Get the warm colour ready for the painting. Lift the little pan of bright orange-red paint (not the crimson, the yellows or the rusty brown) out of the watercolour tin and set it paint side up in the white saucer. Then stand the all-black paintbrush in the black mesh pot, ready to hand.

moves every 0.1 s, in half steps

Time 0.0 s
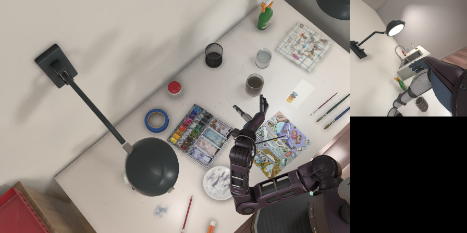C570 R540837381471523593595491531080t513490603i518589604m503590605r489590602l476588586e538890302

R501498497
Rm500499500
Ri498500500m500484499r500491501l500498501
Ri496500500m500463488r500464495l502480506
Ri496500500m501454468r502447472l505455497
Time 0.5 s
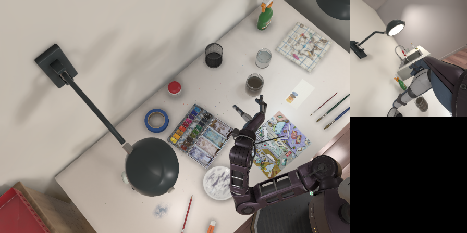C570 R540837381471523593595491531072t513490603i515589604m503560598r489564601l478574591e538890302

Ri497500500m502466464r502458456l506449473
Rm501485474r502482464l503469461
Rl502491469
Rm500499494l500500489
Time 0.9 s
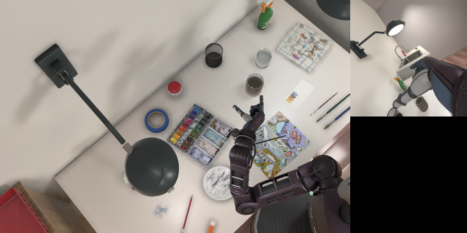C570 R540837381471523593595491531060t513489603i513589604m505536566r491533559l482532553e538890302

Rr500500496l501500496
Rr500500498
R496498500502496499500r500500498l500501498
R483498505504492499500r500500499e500508511
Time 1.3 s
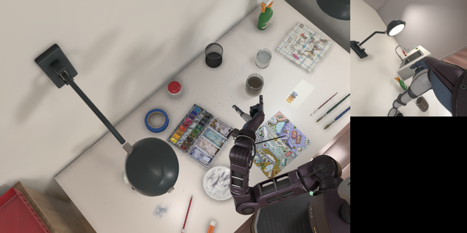C570 R539837381470522593594490533060t513489603i513589604m505536563r492533557l482533550e538890302

R468496510506486498500e498512522
R453496516507480495500e498516533
R439496520510474492500e500520539
R426496520511468489500e500524545
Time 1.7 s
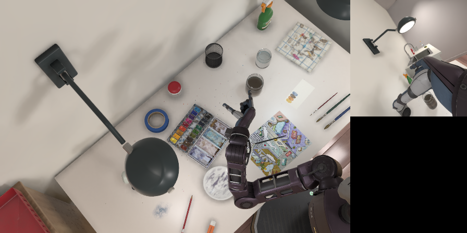C570 R528836384458519589588485545060t513489603i513589604m505536563r492533556l482533550e538893307

R414498521512462487500e501526553
R403502521513458484500e505530562
R391508519515452479500e510532569
R381516514516448475500e515532576
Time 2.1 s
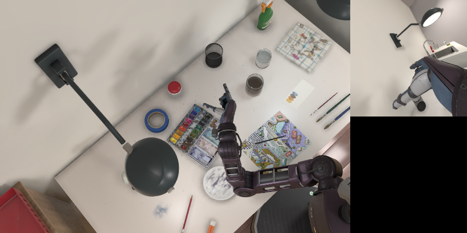C570 R508837388437518575569470565060t513489603i513589604m505536563r492533556l482533550e538898319

R379528509514444471500e519532581
R377540505515442466500e523530587
R382556501513440461500e529528590
R387570497511440457500e534522594
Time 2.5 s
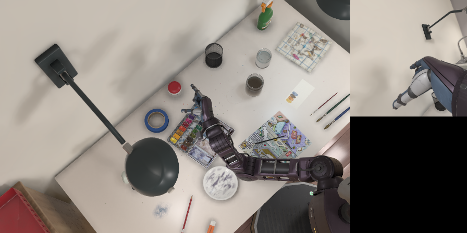C570 R483847389419530550532452582060t513489603i513589604m505536563r492533556l482533550e543904335

R400586492508440454500e539518594
R414598493503440454500e543514595
R432608492501442452500e546508591
R450614494496444452500e548500591
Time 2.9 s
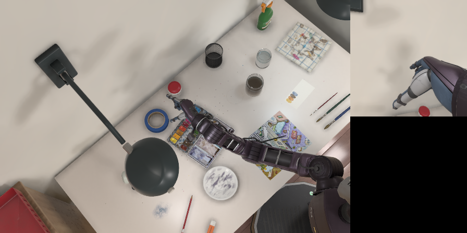C570 R468864387418552523489447584060t513489603i513589604m505536563r492533556l482533550e550907353

R471616496494448453500e551494587
R489612500491452454500e552488583
R504606500488456458500e551484577
R519594504485460461500e548480569
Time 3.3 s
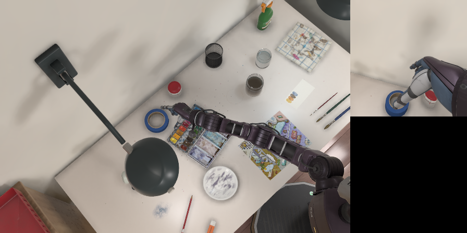C570 R465887386435575495449461576060t513489603i513589604m505536563r492533556l482533550e560905368

R526584505484466465500e544476562
R531570509485470467500e541474555
R535558508485476472500e536474548
R535544508484480476500e532474539
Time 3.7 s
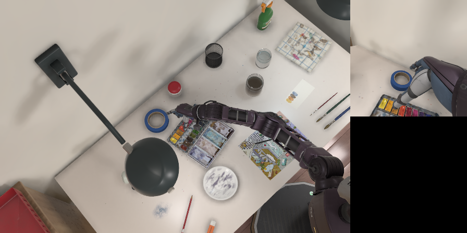C570 R472904387458587473426484565060t513489603i513589604m505536563r492533556l482533550e568900379

R533534507486484482500e528478532
R528526506488486485500e523480525
R523518504489490489500e516484519
R517510504493494492500e511488513
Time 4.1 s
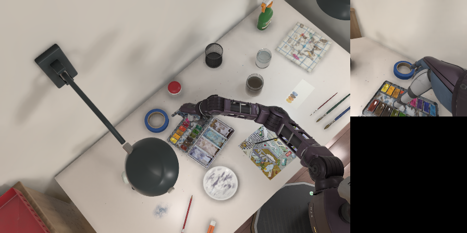C570 R477908388468587464420495560060t513489603i513589604m505536563r492533556l482533550e573896384

R509504501e505492509
R504502499
R501500497499500498500
hold
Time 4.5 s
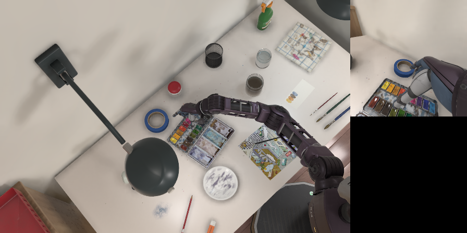C570 R478909389470588462419499559060t513489603i513589604m505536563r492533556l482533550e573896386

hold
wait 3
R503496497
hold
hold
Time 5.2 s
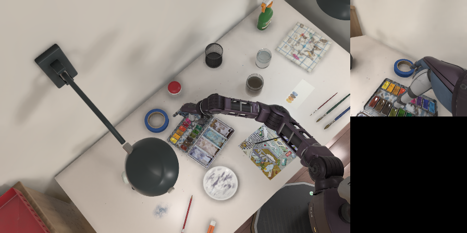C570 R478909389470588462419499559060t513489603i513589604m505536563r492533556l482533550e573895386

hold
R499506498t500506501i500494501
R499514498t500512501i500489501
R501522497t500514501i500485501
R501522497t500512500i500487500
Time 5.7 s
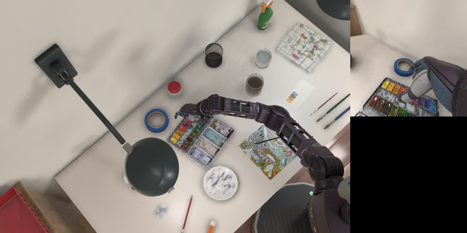C570 R478911389470588462419499559043t513500605i513577605m505536563r492533556l482533550e574896385

R501522497t500512500i500487500
R501520497t500513500i500488500
R502522499t500506500i500495500m500500499r500500499
R502522499t501516497i501485497m500500498r500500498l500500498
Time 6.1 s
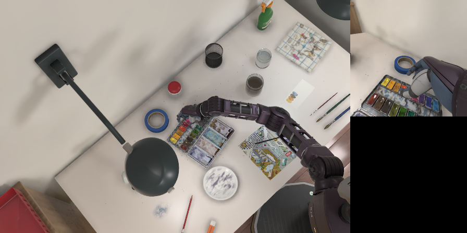C570 R478915388470588462419499559024t513513605i513564605m505536563r492533556l482533550e574898385

R502522499t500502500i500498500m501500500r500501500l501500500
R501520497t500501500i500498500
R501520497i499505501m500500501r500500501l500500501
R501520497
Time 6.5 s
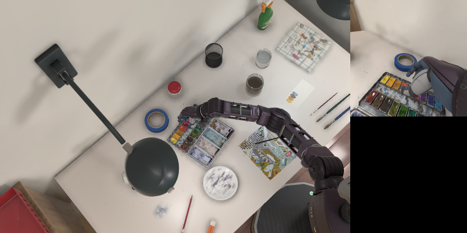C570 R478920388470588462419499559017t513518604i513559605m506536562r492534556l482533550e575900384

R502520499t500499500
R500518500
R499512498
hold
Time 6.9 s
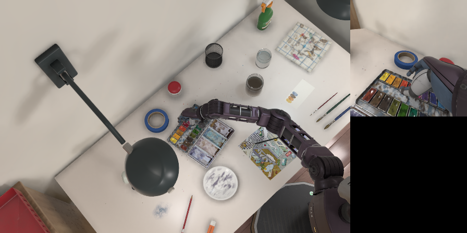C570 R478924389470588462419499559018t513518604i513561605m505536562r492534556l482533550e576901383

hold
hold
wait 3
R497512499
R496526500
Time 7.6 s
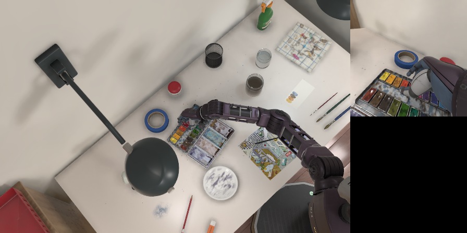C570 R478926389471588462419499559018t513517604i513561605m505536562r492534556l482533550e575902383

R494536500500502500500
R496534500
R497526499
R499518498
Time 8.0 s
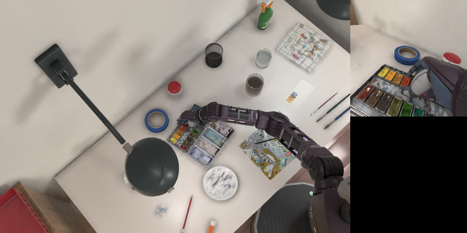C570 R477932389470587462420499560018t513517604i513561605m505536562r492534556l482533550e575904381

hold
hold
hold
Rt500505500i500496500
hold
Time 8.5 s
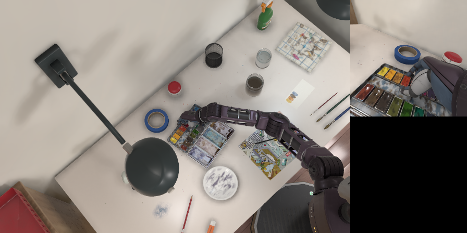C570 R477932389470588462420499560015t513520604i513559605m505536562r492534556l482533550e575904380

Ri500496500
Rt500503500i500496500
R501500497t500503500i500496500
Rt500503500i500495500
Rt500503500i500501500
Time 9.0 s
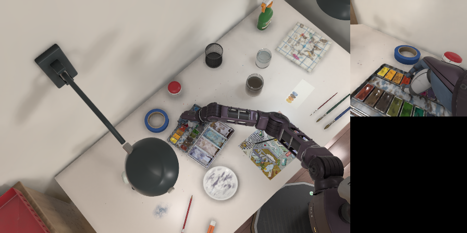C570 R476932389470588462420499560010t513524604i513556606m505536562r492534556l482533550e575904380

Rt500503500i500501499
Rt500503500
Rt500503500
Rt500504500i500502500
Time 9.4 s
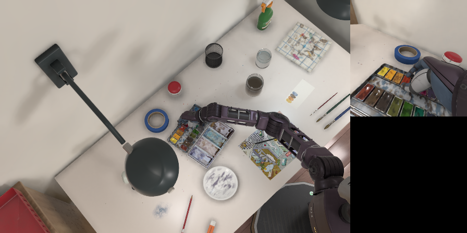C570 R477932389470588462420499560007t513527604i513558605m505536562r492534556l482533550e575904380

Rt499502499i500499500
Rt500508497i501492498m500500498r500500498l500500499
Rt501514494i502485496m500500497l501500498
Rt501514495i502485496r500500497
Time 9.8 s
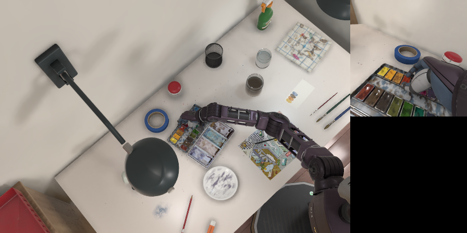C570 R477933389470588462420499560005t513529604i513557605m505536561r492534554l482533549e575904380

Rt500510497i501489498m500500497l501500498
Rt500506499i501494499r500500498l501500498
Rm500500497r500500498l500500498
Rt500506498r500500498l500500498
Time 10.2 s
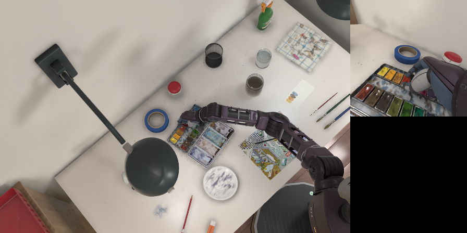C570 R477932389470588462420499560005t513529604i514557605m505536557r492533552l483533547e575904380

Ri500494498m500500497r500500498l500500498
hold
R499498498r500501498l500501499
Rm500501499l500501499
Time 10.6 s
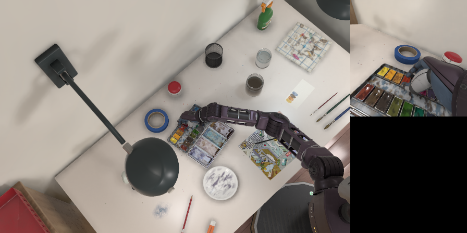C570 R476932389470588462420499560005t513528604i513557605m505536555r492534549l482534544e575904380

R501496497
R502494499
R502494499
R500492500r500501499l500501499
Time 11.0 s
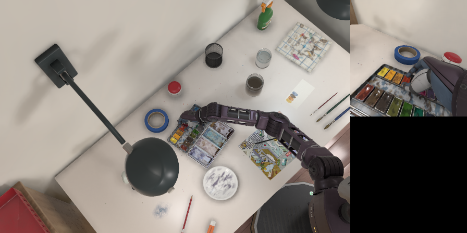C570 R477932389470588462420499560006t513528604i513557605m505537554r492534549l482534544e575904381

R501488497
R501482497
R501474497
R499468498
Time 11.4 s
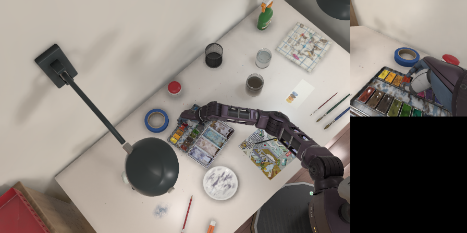C570 R477929389470588462420499560006t513528604i513557605m505537554r492535548l482535543e575903381

R500464500
R502472499
hold
R501494497
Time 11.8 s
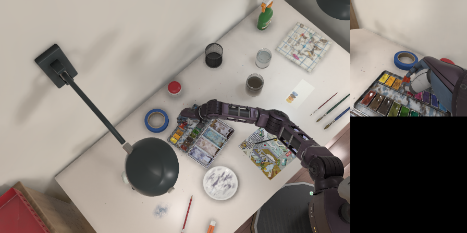C570 R477924389470588462420499560006t513528604i513557605m505537554r492535548l482535543e574901382

hold
hold
R505498492501494502500
R511498483501488502500
R518498474500478500500
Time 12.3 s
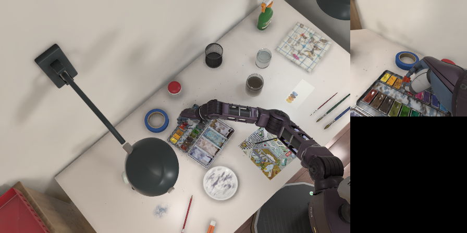C570 R477924388471587461418498557006t513528604i513557605m505537554r492535548l482535543e575901383

R521498466500472500500
R525496458500464500500
R529498454500460500500
R531496452500458500500
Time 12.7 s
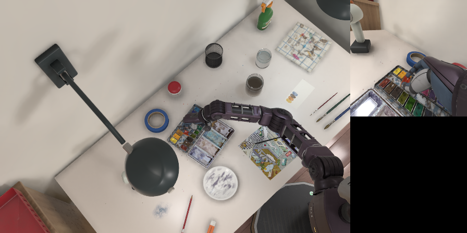C570 R482923380480588456407498538006t513528604i513557605m505537554r492535548l482535543e578901384

R531498452500458500500
R529496452500460500500t500508498i501492498m500500499r499501499
R531496452499460498500t500506499i501494499
R530496450499458498500
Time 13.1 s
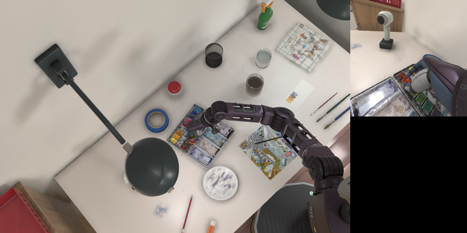C570 R488923371493588452401498511006t513528604i513557605m505537553r491536547l482535543e580901385

R530496450500458500500t501506498
R528496450498458501500e496488506
R530498450500458500500e497476514
R530496450500458500500t501507498i501493498e495472515
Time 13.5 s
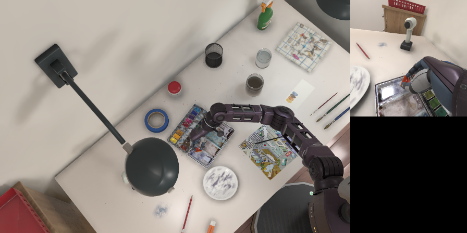C570 R494923361507588452402498482006t513529604i513557605m505537553r491536547l482535543e579899386

R530496450500458500500t500506498i500494498e491476510
R528496450499458498500t501508498i501492498e488476507
R528496450500458500500t501509497i501490498e485476506
R529498448500458500500t501506498i501494499e484476504
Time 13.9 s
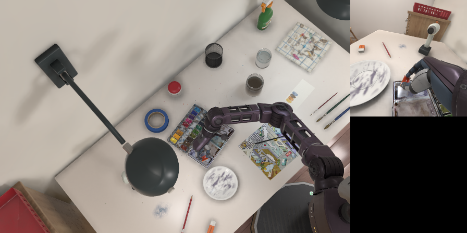C570 R500922352520588456411498455006t513529604i513557605m505537553r491536547l482535543e577894388

R532498449498460501500t501508497i501492498e482478503
R530498450499460498500t500506498i500494498m500501500e478480500
R530496450500458500500t501508498i501492498e475480497
R529496448500458500500t500506498i500494498e474482493
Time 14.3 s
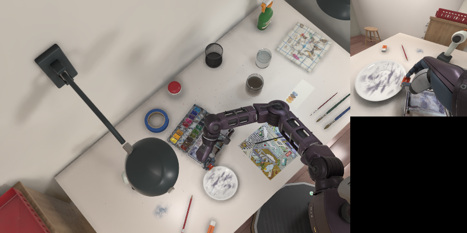C570 R506922342532588464426498432006t513528604i513557605m505538553r491536547l482535543e573890388

R531498447500458500500e473484491
R531504447500460500500i501494499e474492489
R531512447500464500500e476496488
R529530452500472500500e483500489
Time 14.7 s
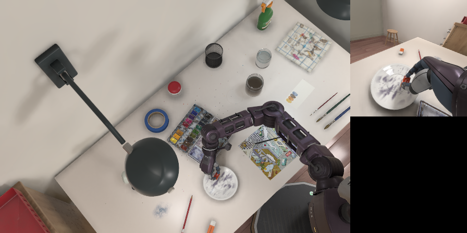C570 R513923333540588473447498415006t513528604i513557605m505538553r491536547l482535543e568888386

R524544463500482500500e486500492
R515544477500490500500e493504494
R506530489
R503516497
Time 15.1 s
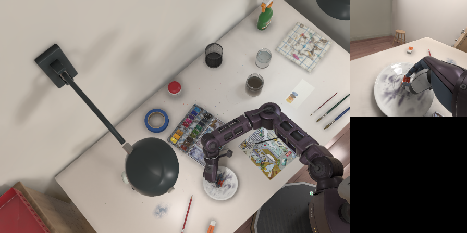C570 R516931328543588477455498411006t513529604i513557605m505538553r491536547l482535543e566888385

R502506499
hold
hold
Rt500504499i500495499m500499501r500500501l500500501
Rt500497500i500499499m500499504r500500503l501498502
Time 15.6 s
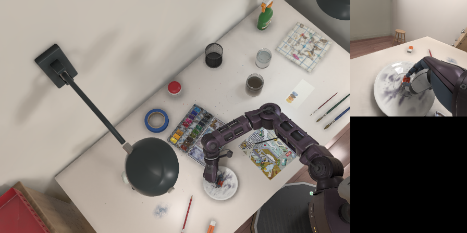C570 R516931328542588477455498411006t513529604i513557605m505538553r491536547l482535543e566888385

Rt500489501i500505500m500499507r500498507l501498505
Rt500487501i500507500m500501506r500499504l501498505
Rt499487500m500501503l500499504
Rt499490500m500500503r500500502
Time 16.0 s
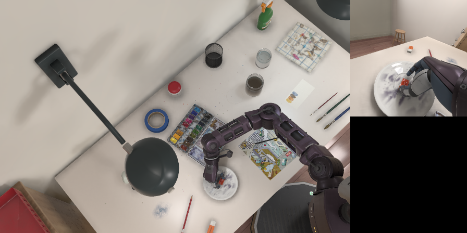C570 R516931328542588477455498411020t513517605i513563605m505538560r491534553l482533549e566888385

hold
Rt499496500m500499502
R501498497r500500501
Rt499499500
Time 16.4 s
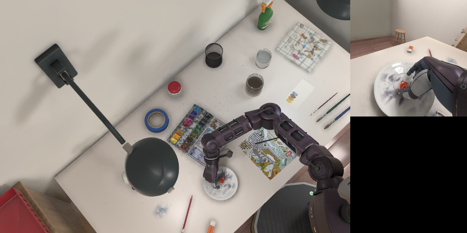C570 R516931328542588477455499411026t513512604i513564605m505537562r491534555l482532550e566888385

Rt499501500
hold
R502496499t500502500
R502494499t500502500
R499486498t500503500
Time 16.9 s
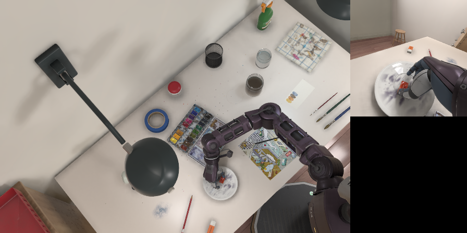C570 R516931328542588477455498411025t512513604i513564605m505537563r491534555l482532550e566888385

R499474498
R501464497
R502460499e497474510
R501468497e499476509
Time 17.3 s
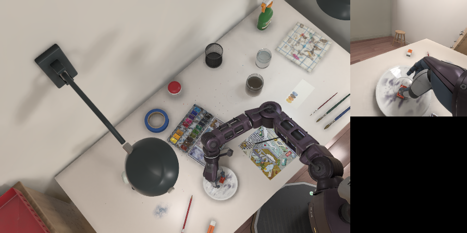C570 R516926328542588477455498411023t512515604i513564605m505537563r491534555l482532550e566886386

R501480497e498482505
R501494497
hold
hold
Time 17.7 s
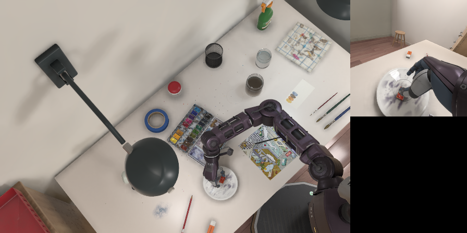C570 R516923328542588477455499411022t512515604i513564605m505537563r491534555l482532550e566883387

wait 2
Rt500499500i499501500
Rt500494501i499507501
Rt500485501i500516501
Rt500479499i500520499
Rt501481498i501517498
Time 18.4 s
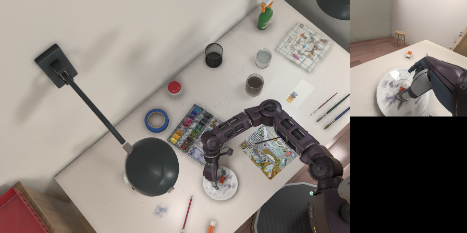C570 R516923328542588477455498411044t512501605i512579606m505537563r491534555l482532550e566883387

Rt500488498
Rt500495499
hold
hold
R509498507500498504500t500508501i499492499
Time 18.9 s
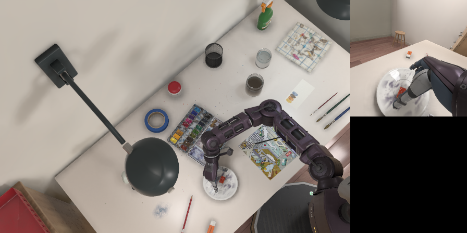C570 R516923328542588477455498411059t513490603i513587604m505537563r491534555l482532550e566883387

R518496514502496510500t500511496i500488493
R532494528504494516500t500511494i500487489
R542494537506490521500t500512488i500490488
R554496550506486526500t500512490i500490493
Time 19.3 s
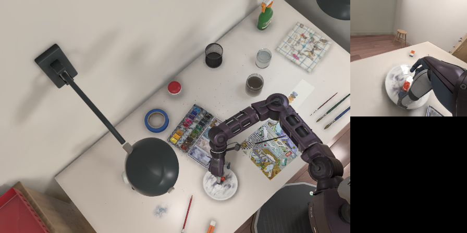C570 R522922334533593481460496408033t513507595i513569593m505537563r491534555l482532550e572880392

R561496558505482530500t501512493i501490497
R568500564505478528500t501510497i501490499
R568502564506474526500t501512499i501489500
R568506564504470522500i501495500
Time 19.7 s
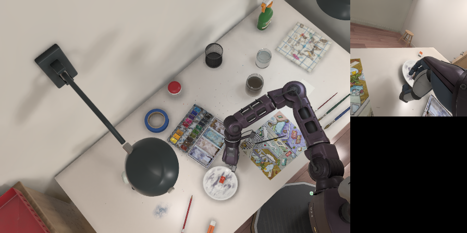C570 R534922347517598488475493403013t514521591i514556592m505537563r491534555l482532550e587868399

R569510566505466517500i501496500
R567514566503464514500t500501500i500499500
R563516563502464512500t500498498i501492497m500500499r500500499
R560518560503464507500t500497500i500499500m499500500r500500501
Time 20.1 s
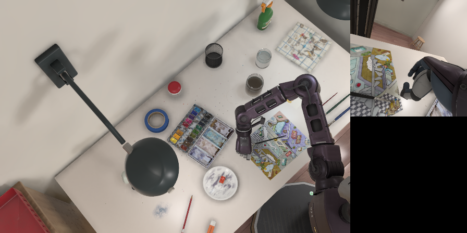C570 R547925359509599493499493400008t514523590i515551590m505537562r491534555l482532550e596856401

R556518555504464505500t501503499i501497499m500500499r500499500
R549516548503466503500t501512496i501492496m500500498r500500498l500501498
R539514539503472501500t500502500i500499500m501500500r501500500l500501500
R528512528504478499500t500499501i499504502m500500501r500500501
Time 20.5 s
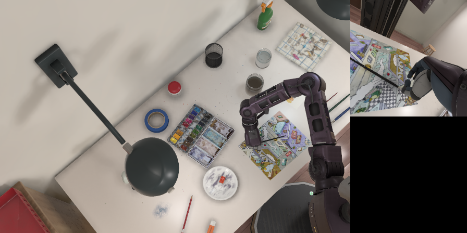C570 R556928369508600497520495402001t515528589i516548590m506536561r492534554l482533549e600852401

R520508518503484497500
R510504509
hold
R500500500500500500500
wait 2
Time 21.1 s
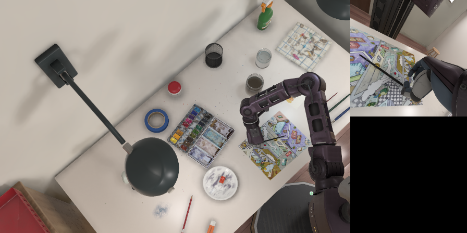C570 R558929371510600498525495403006t515526590i515553591m505536562r491534555l482533550e600852401

hold
hold
R499500498
R499502496
hold
R499500498
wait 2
R501514497
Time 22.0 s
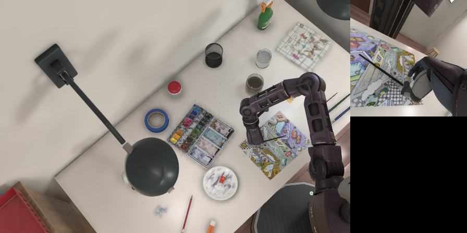C570 R558930371510600498525495403006t515526590i515553591m505536562r491534555l482533550e599852401

R504528499
R504538499
R502534499
R502528499
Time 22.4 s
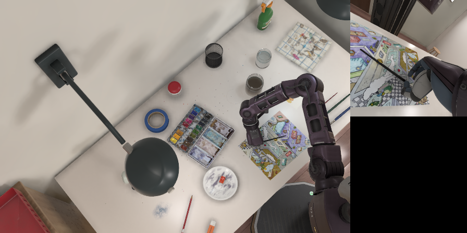C570 R558936371510599498525495403006t515526590i515553591m505536562r491534555l482533550e598855401

R500520500
hold
hold
hold
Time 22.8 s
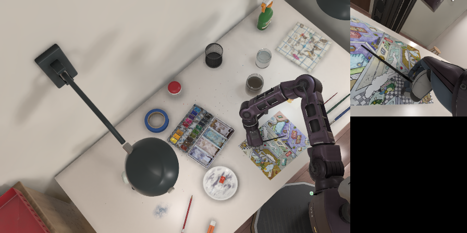C570 R558938371510600498525496403006t515526590i515553591m505536562r491534555l482533550e597856401

Rt500505501i501495500
hold
Ri501495500
Ri500495500
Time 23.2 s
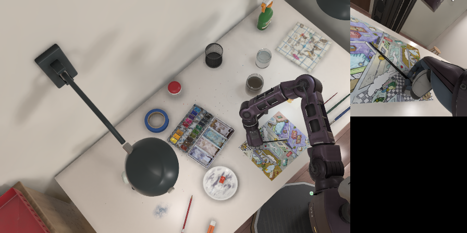C570 R558938371510600498525496403000t515531590i516548592m505536562r491534555l482533550e597856401

Rt500502500i500495500
Ri501495499
R501502497t500499500i500499500
Rt500502499i501496498m500500499r500500499
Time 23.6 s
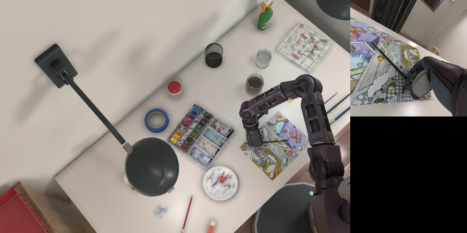C570 R558938371510600498525496403000t515531590i516545592m505536562r491534555l482533550e597856401

Rt500504498i500495497m500500497r500500497l501500498
hold
Ri501496498m500500497
Rm500500497r500500498l500500498
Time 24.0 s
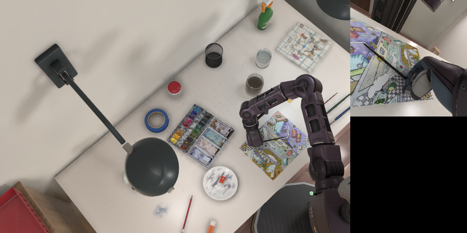C570 R558938371510600498525496403000t515531590i516544591m505537559r492534553l482533548e597856401

Rr500500498
Rm500500497r500500498l500500498
hold
Rm500501498r500501498l500501498
R499500498
hold
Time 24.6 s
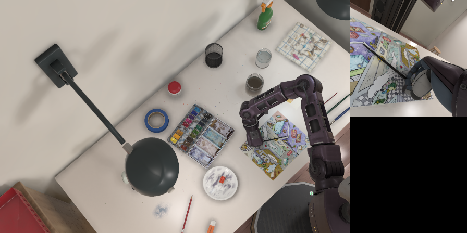C570 R558938371510600498525495403000t515531590i516544591m505537554r492534549l482534544e597856401

R499498498
Rr500501499
R499496498
R499494498
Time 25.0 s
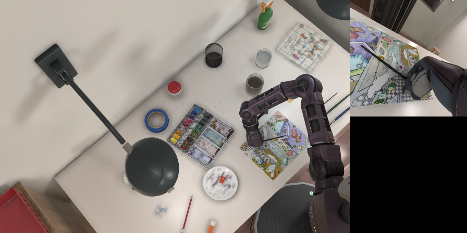C570 R558938371510600498525495403000t514531590i516544591m505538554r492535548l482534544e597856401

R499490498
R501486497
R501480497
R501474497
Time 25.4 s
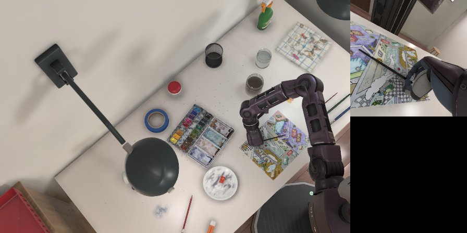C570 R558935371510600498525495403000t514531590i516544591m505538554r492535548l482534544e598855401

R499468498
R499462498
R500460500
R500464500
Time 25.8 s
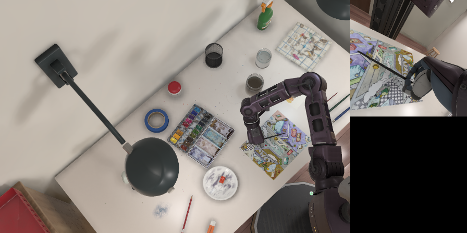C570 R558928371510600498525496403000t514531590i516544592m505538554r492535548l482534544e600851401

R499478498
hold
hold
hold
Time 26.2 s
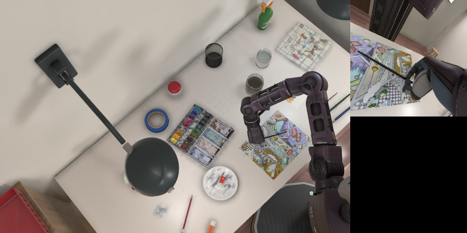C570 R558926371510600498525495403000t514531590i516544592m505538554r492535548l482534544e601850401

R495490508503502503500
R486478518507506508500
R476462533511510513500
R468452545515514516500e525478497
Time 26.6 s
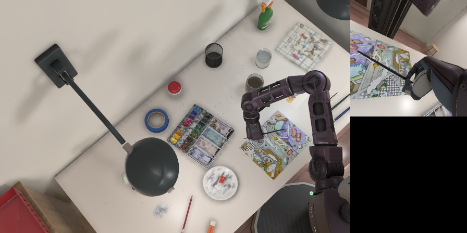C570 R555921376504600503521502402000t514531590i516544592m505538554r492535548l482534544e603847401

R460442558519520521500
R456440564522522524500
R455438567523522525500
R455440567523522525500
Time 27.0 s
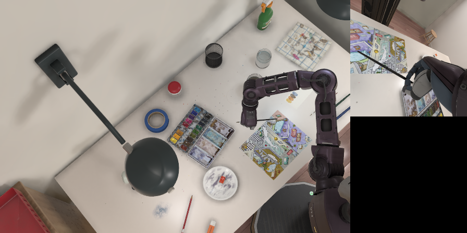C570 R546909389490598517505518402000t514531590i516544592m505538554r492535548l482534544e608842399

R456442569523522525500
R456444569523522525500
R458450568522522524500
R456452569523524525500
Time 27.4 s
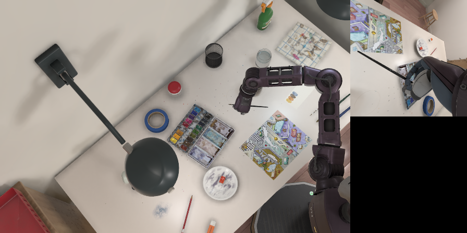C570 R537899404478591534486531406000t514531590i516544592m505538554r492535548l482534544e611839399

R458454568523524525500
R458456568523522525500
R460460567523522525500e495492498
R458464568523522525500
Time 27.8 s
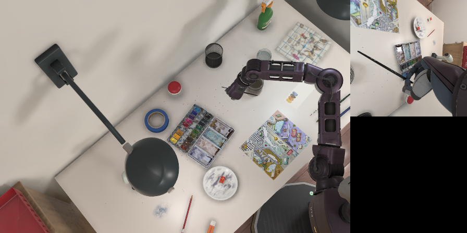C570 R529890418470581551466541415000t514531590i516544592m505538554r492535548l482534544e611838398

R460466569525522525500
R460468567525522525500
R462474568525522525500
R462476568523524525500
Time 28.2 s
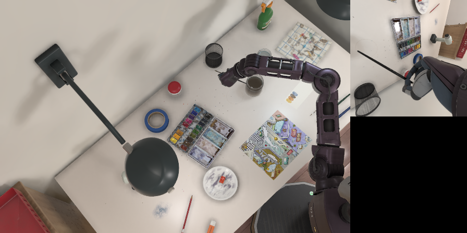C570 R521884432466566567447546429000t514531590i516544592m505538554r492535548l482534544e608838398

R464478568523522525500
R462480568523522525500
R462484568525522525500
R465488570523524525500e469516503
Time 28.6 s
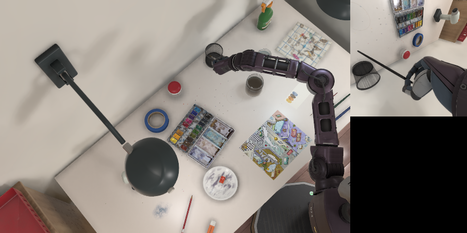C570 R515880445468552579432545443000t514531590i516544592m505538554r492535548l482534544e604840399

R465492570523524525500e465518503
R465492570524522527500e461530504
R464496568525522525500e459550505
R464498568525520525500e454584509
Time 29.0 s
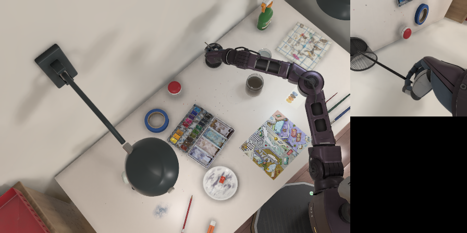C570 R507877461474531591415538463000t514531590i516544592m505538554r492535548l482534544e597846400

R469498564522520524500e455614505
R477502556519518521500e448638492
R487508544514516514500
R489508528510512509500
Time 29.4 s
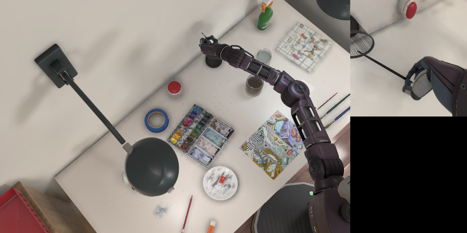C570 R503877472482519597408531477000t514531590i516544592m505538554r492535548l482534544e588868399

hold
R496500500
hold
R501500497
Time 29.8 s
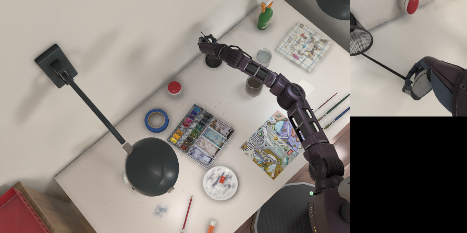C570 R502878473483517597407530479000t514531590i516544592m505538554r492535548l482534544e584871398

hold
hold
R500510496502500499500
R500526496501500497500
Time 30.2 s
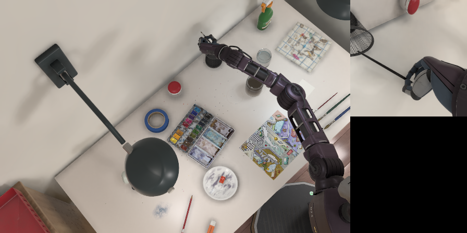C570 R503879473483516597407531479000t514531590i516544592m505538554r492535548l482534544e585871398

R500548496502500493500
R503562497503500490500
R503574497504500488500
R500576496503500486500
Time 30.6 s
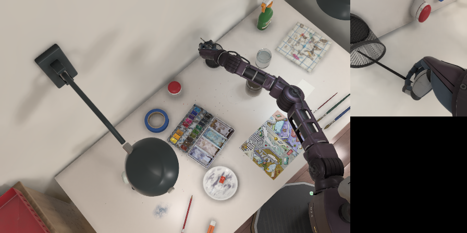C570 R503889473484516597409536479000t514531590i516544592m505538554r492535548l482534544e584875397

R500578496503500486500
R500572496503500486500
R502562495502500489500
R500548496501500491500
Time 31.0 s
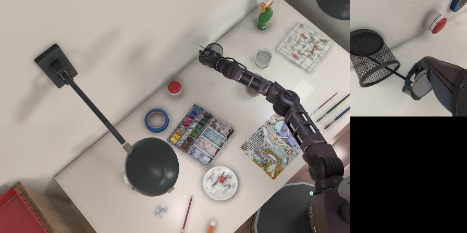C570 R503905473485515598413545480000t514531590i516544592m505538554r492535548l482534544e581880395

R500532496
R501520497
hold
R503502497
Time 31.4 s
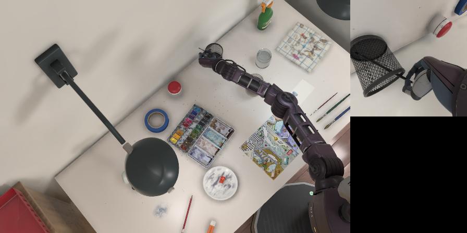C570 R502909473486516598414546480000t514531590i516544592m505538554r492535548l482534544e580882394

hold
hold
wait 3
R503498497
hold
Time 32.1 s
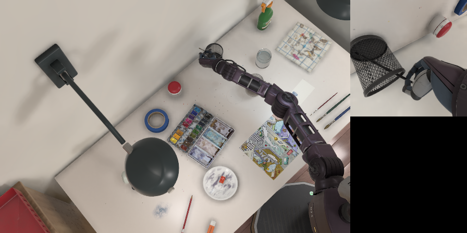C570 R503909473486516598414546480000t514532590i516544592m505538554r492535548l482534544e580882394

hold
hold
Rt500501500i500498499
Rt499500500i500499500
Rt500498500i500502500
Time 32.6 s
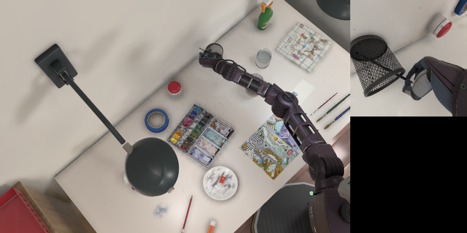C570 R503909473486516598414546480000t514531590i516544592m505538554r492535548l482534544e580882394

Rt500495500i500505500
Rt500489500i499513499m500500502r500500502l500500501
Rt500491501i498513500m500499504l500500502
Rt500494500m500500505r500497503l500500503
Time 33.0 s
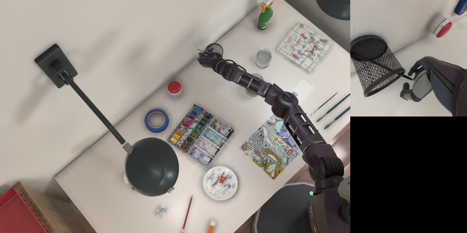C570 R503909473486516598414546480013t514521590i515557592m505537557r492535550l482534545e580882394

Rt500498500i499503500m500500505r500498503l501498504
Rm500500504r500499503
Rr500500502l501499502
Rr500500502l500500501
Rl500500501
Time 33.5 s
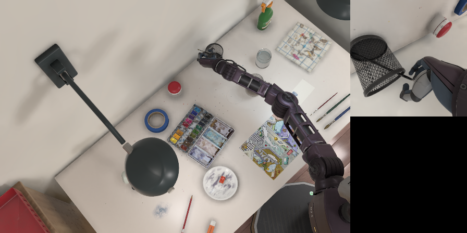C570 R503909473486516598414546480014t514520590i514559592m505537562r492533554l482533549e580882394

R504494488
R505486474r500501501
R512472459
R519458443e561472525
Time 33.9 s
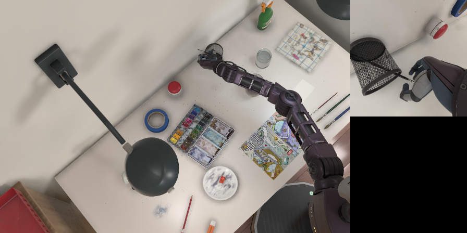C570 R504907469486516598414546480014t514520590i514559591m505537562r492534555l482533550e585881396

R526446434e567474523
R532436438e560488515
R533436453
R528448468500502500500
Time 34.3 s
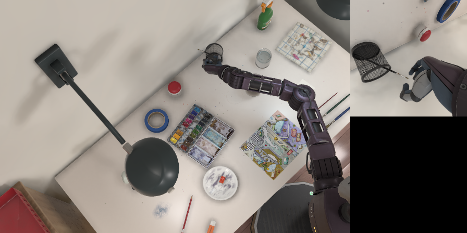C570 R509895458485516598414546480014t514520590i514559591m505537562r492534555l482533550e597878399

R518468480
hold
R503496497
hold
hold
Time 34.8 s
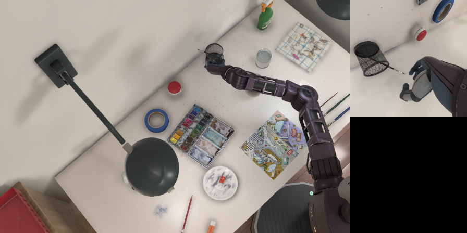C570 R511892456486516598413546480014t514520590i514559591m505537562r492534555l482533550e599880399

hold
hold
R499500498
R497500499
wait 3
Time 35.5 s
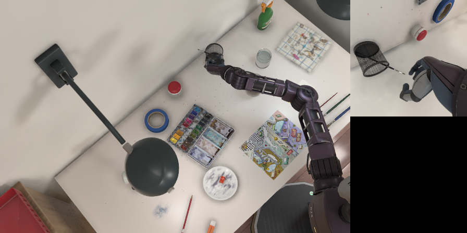C570 R511892456486516598413546480014t514520590i514559591m505537562r492534555l482533550e599880399

hold
hold
hold
hold
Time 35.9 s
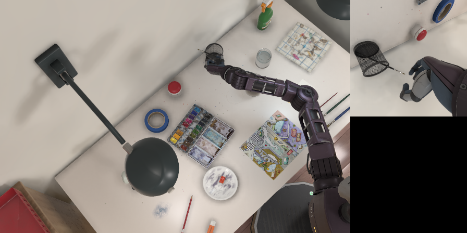C570 R511892456486516598413546480014t514520590i514559591m505537562r492534555l482533550e599880399

hold
hold
hold
hold
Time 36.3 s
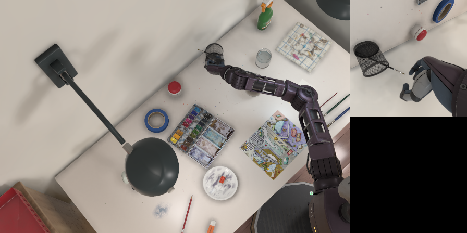C570 R511892456486516598413546480014t514520590i514559591m505537562r492534555l482533550e599880399

done
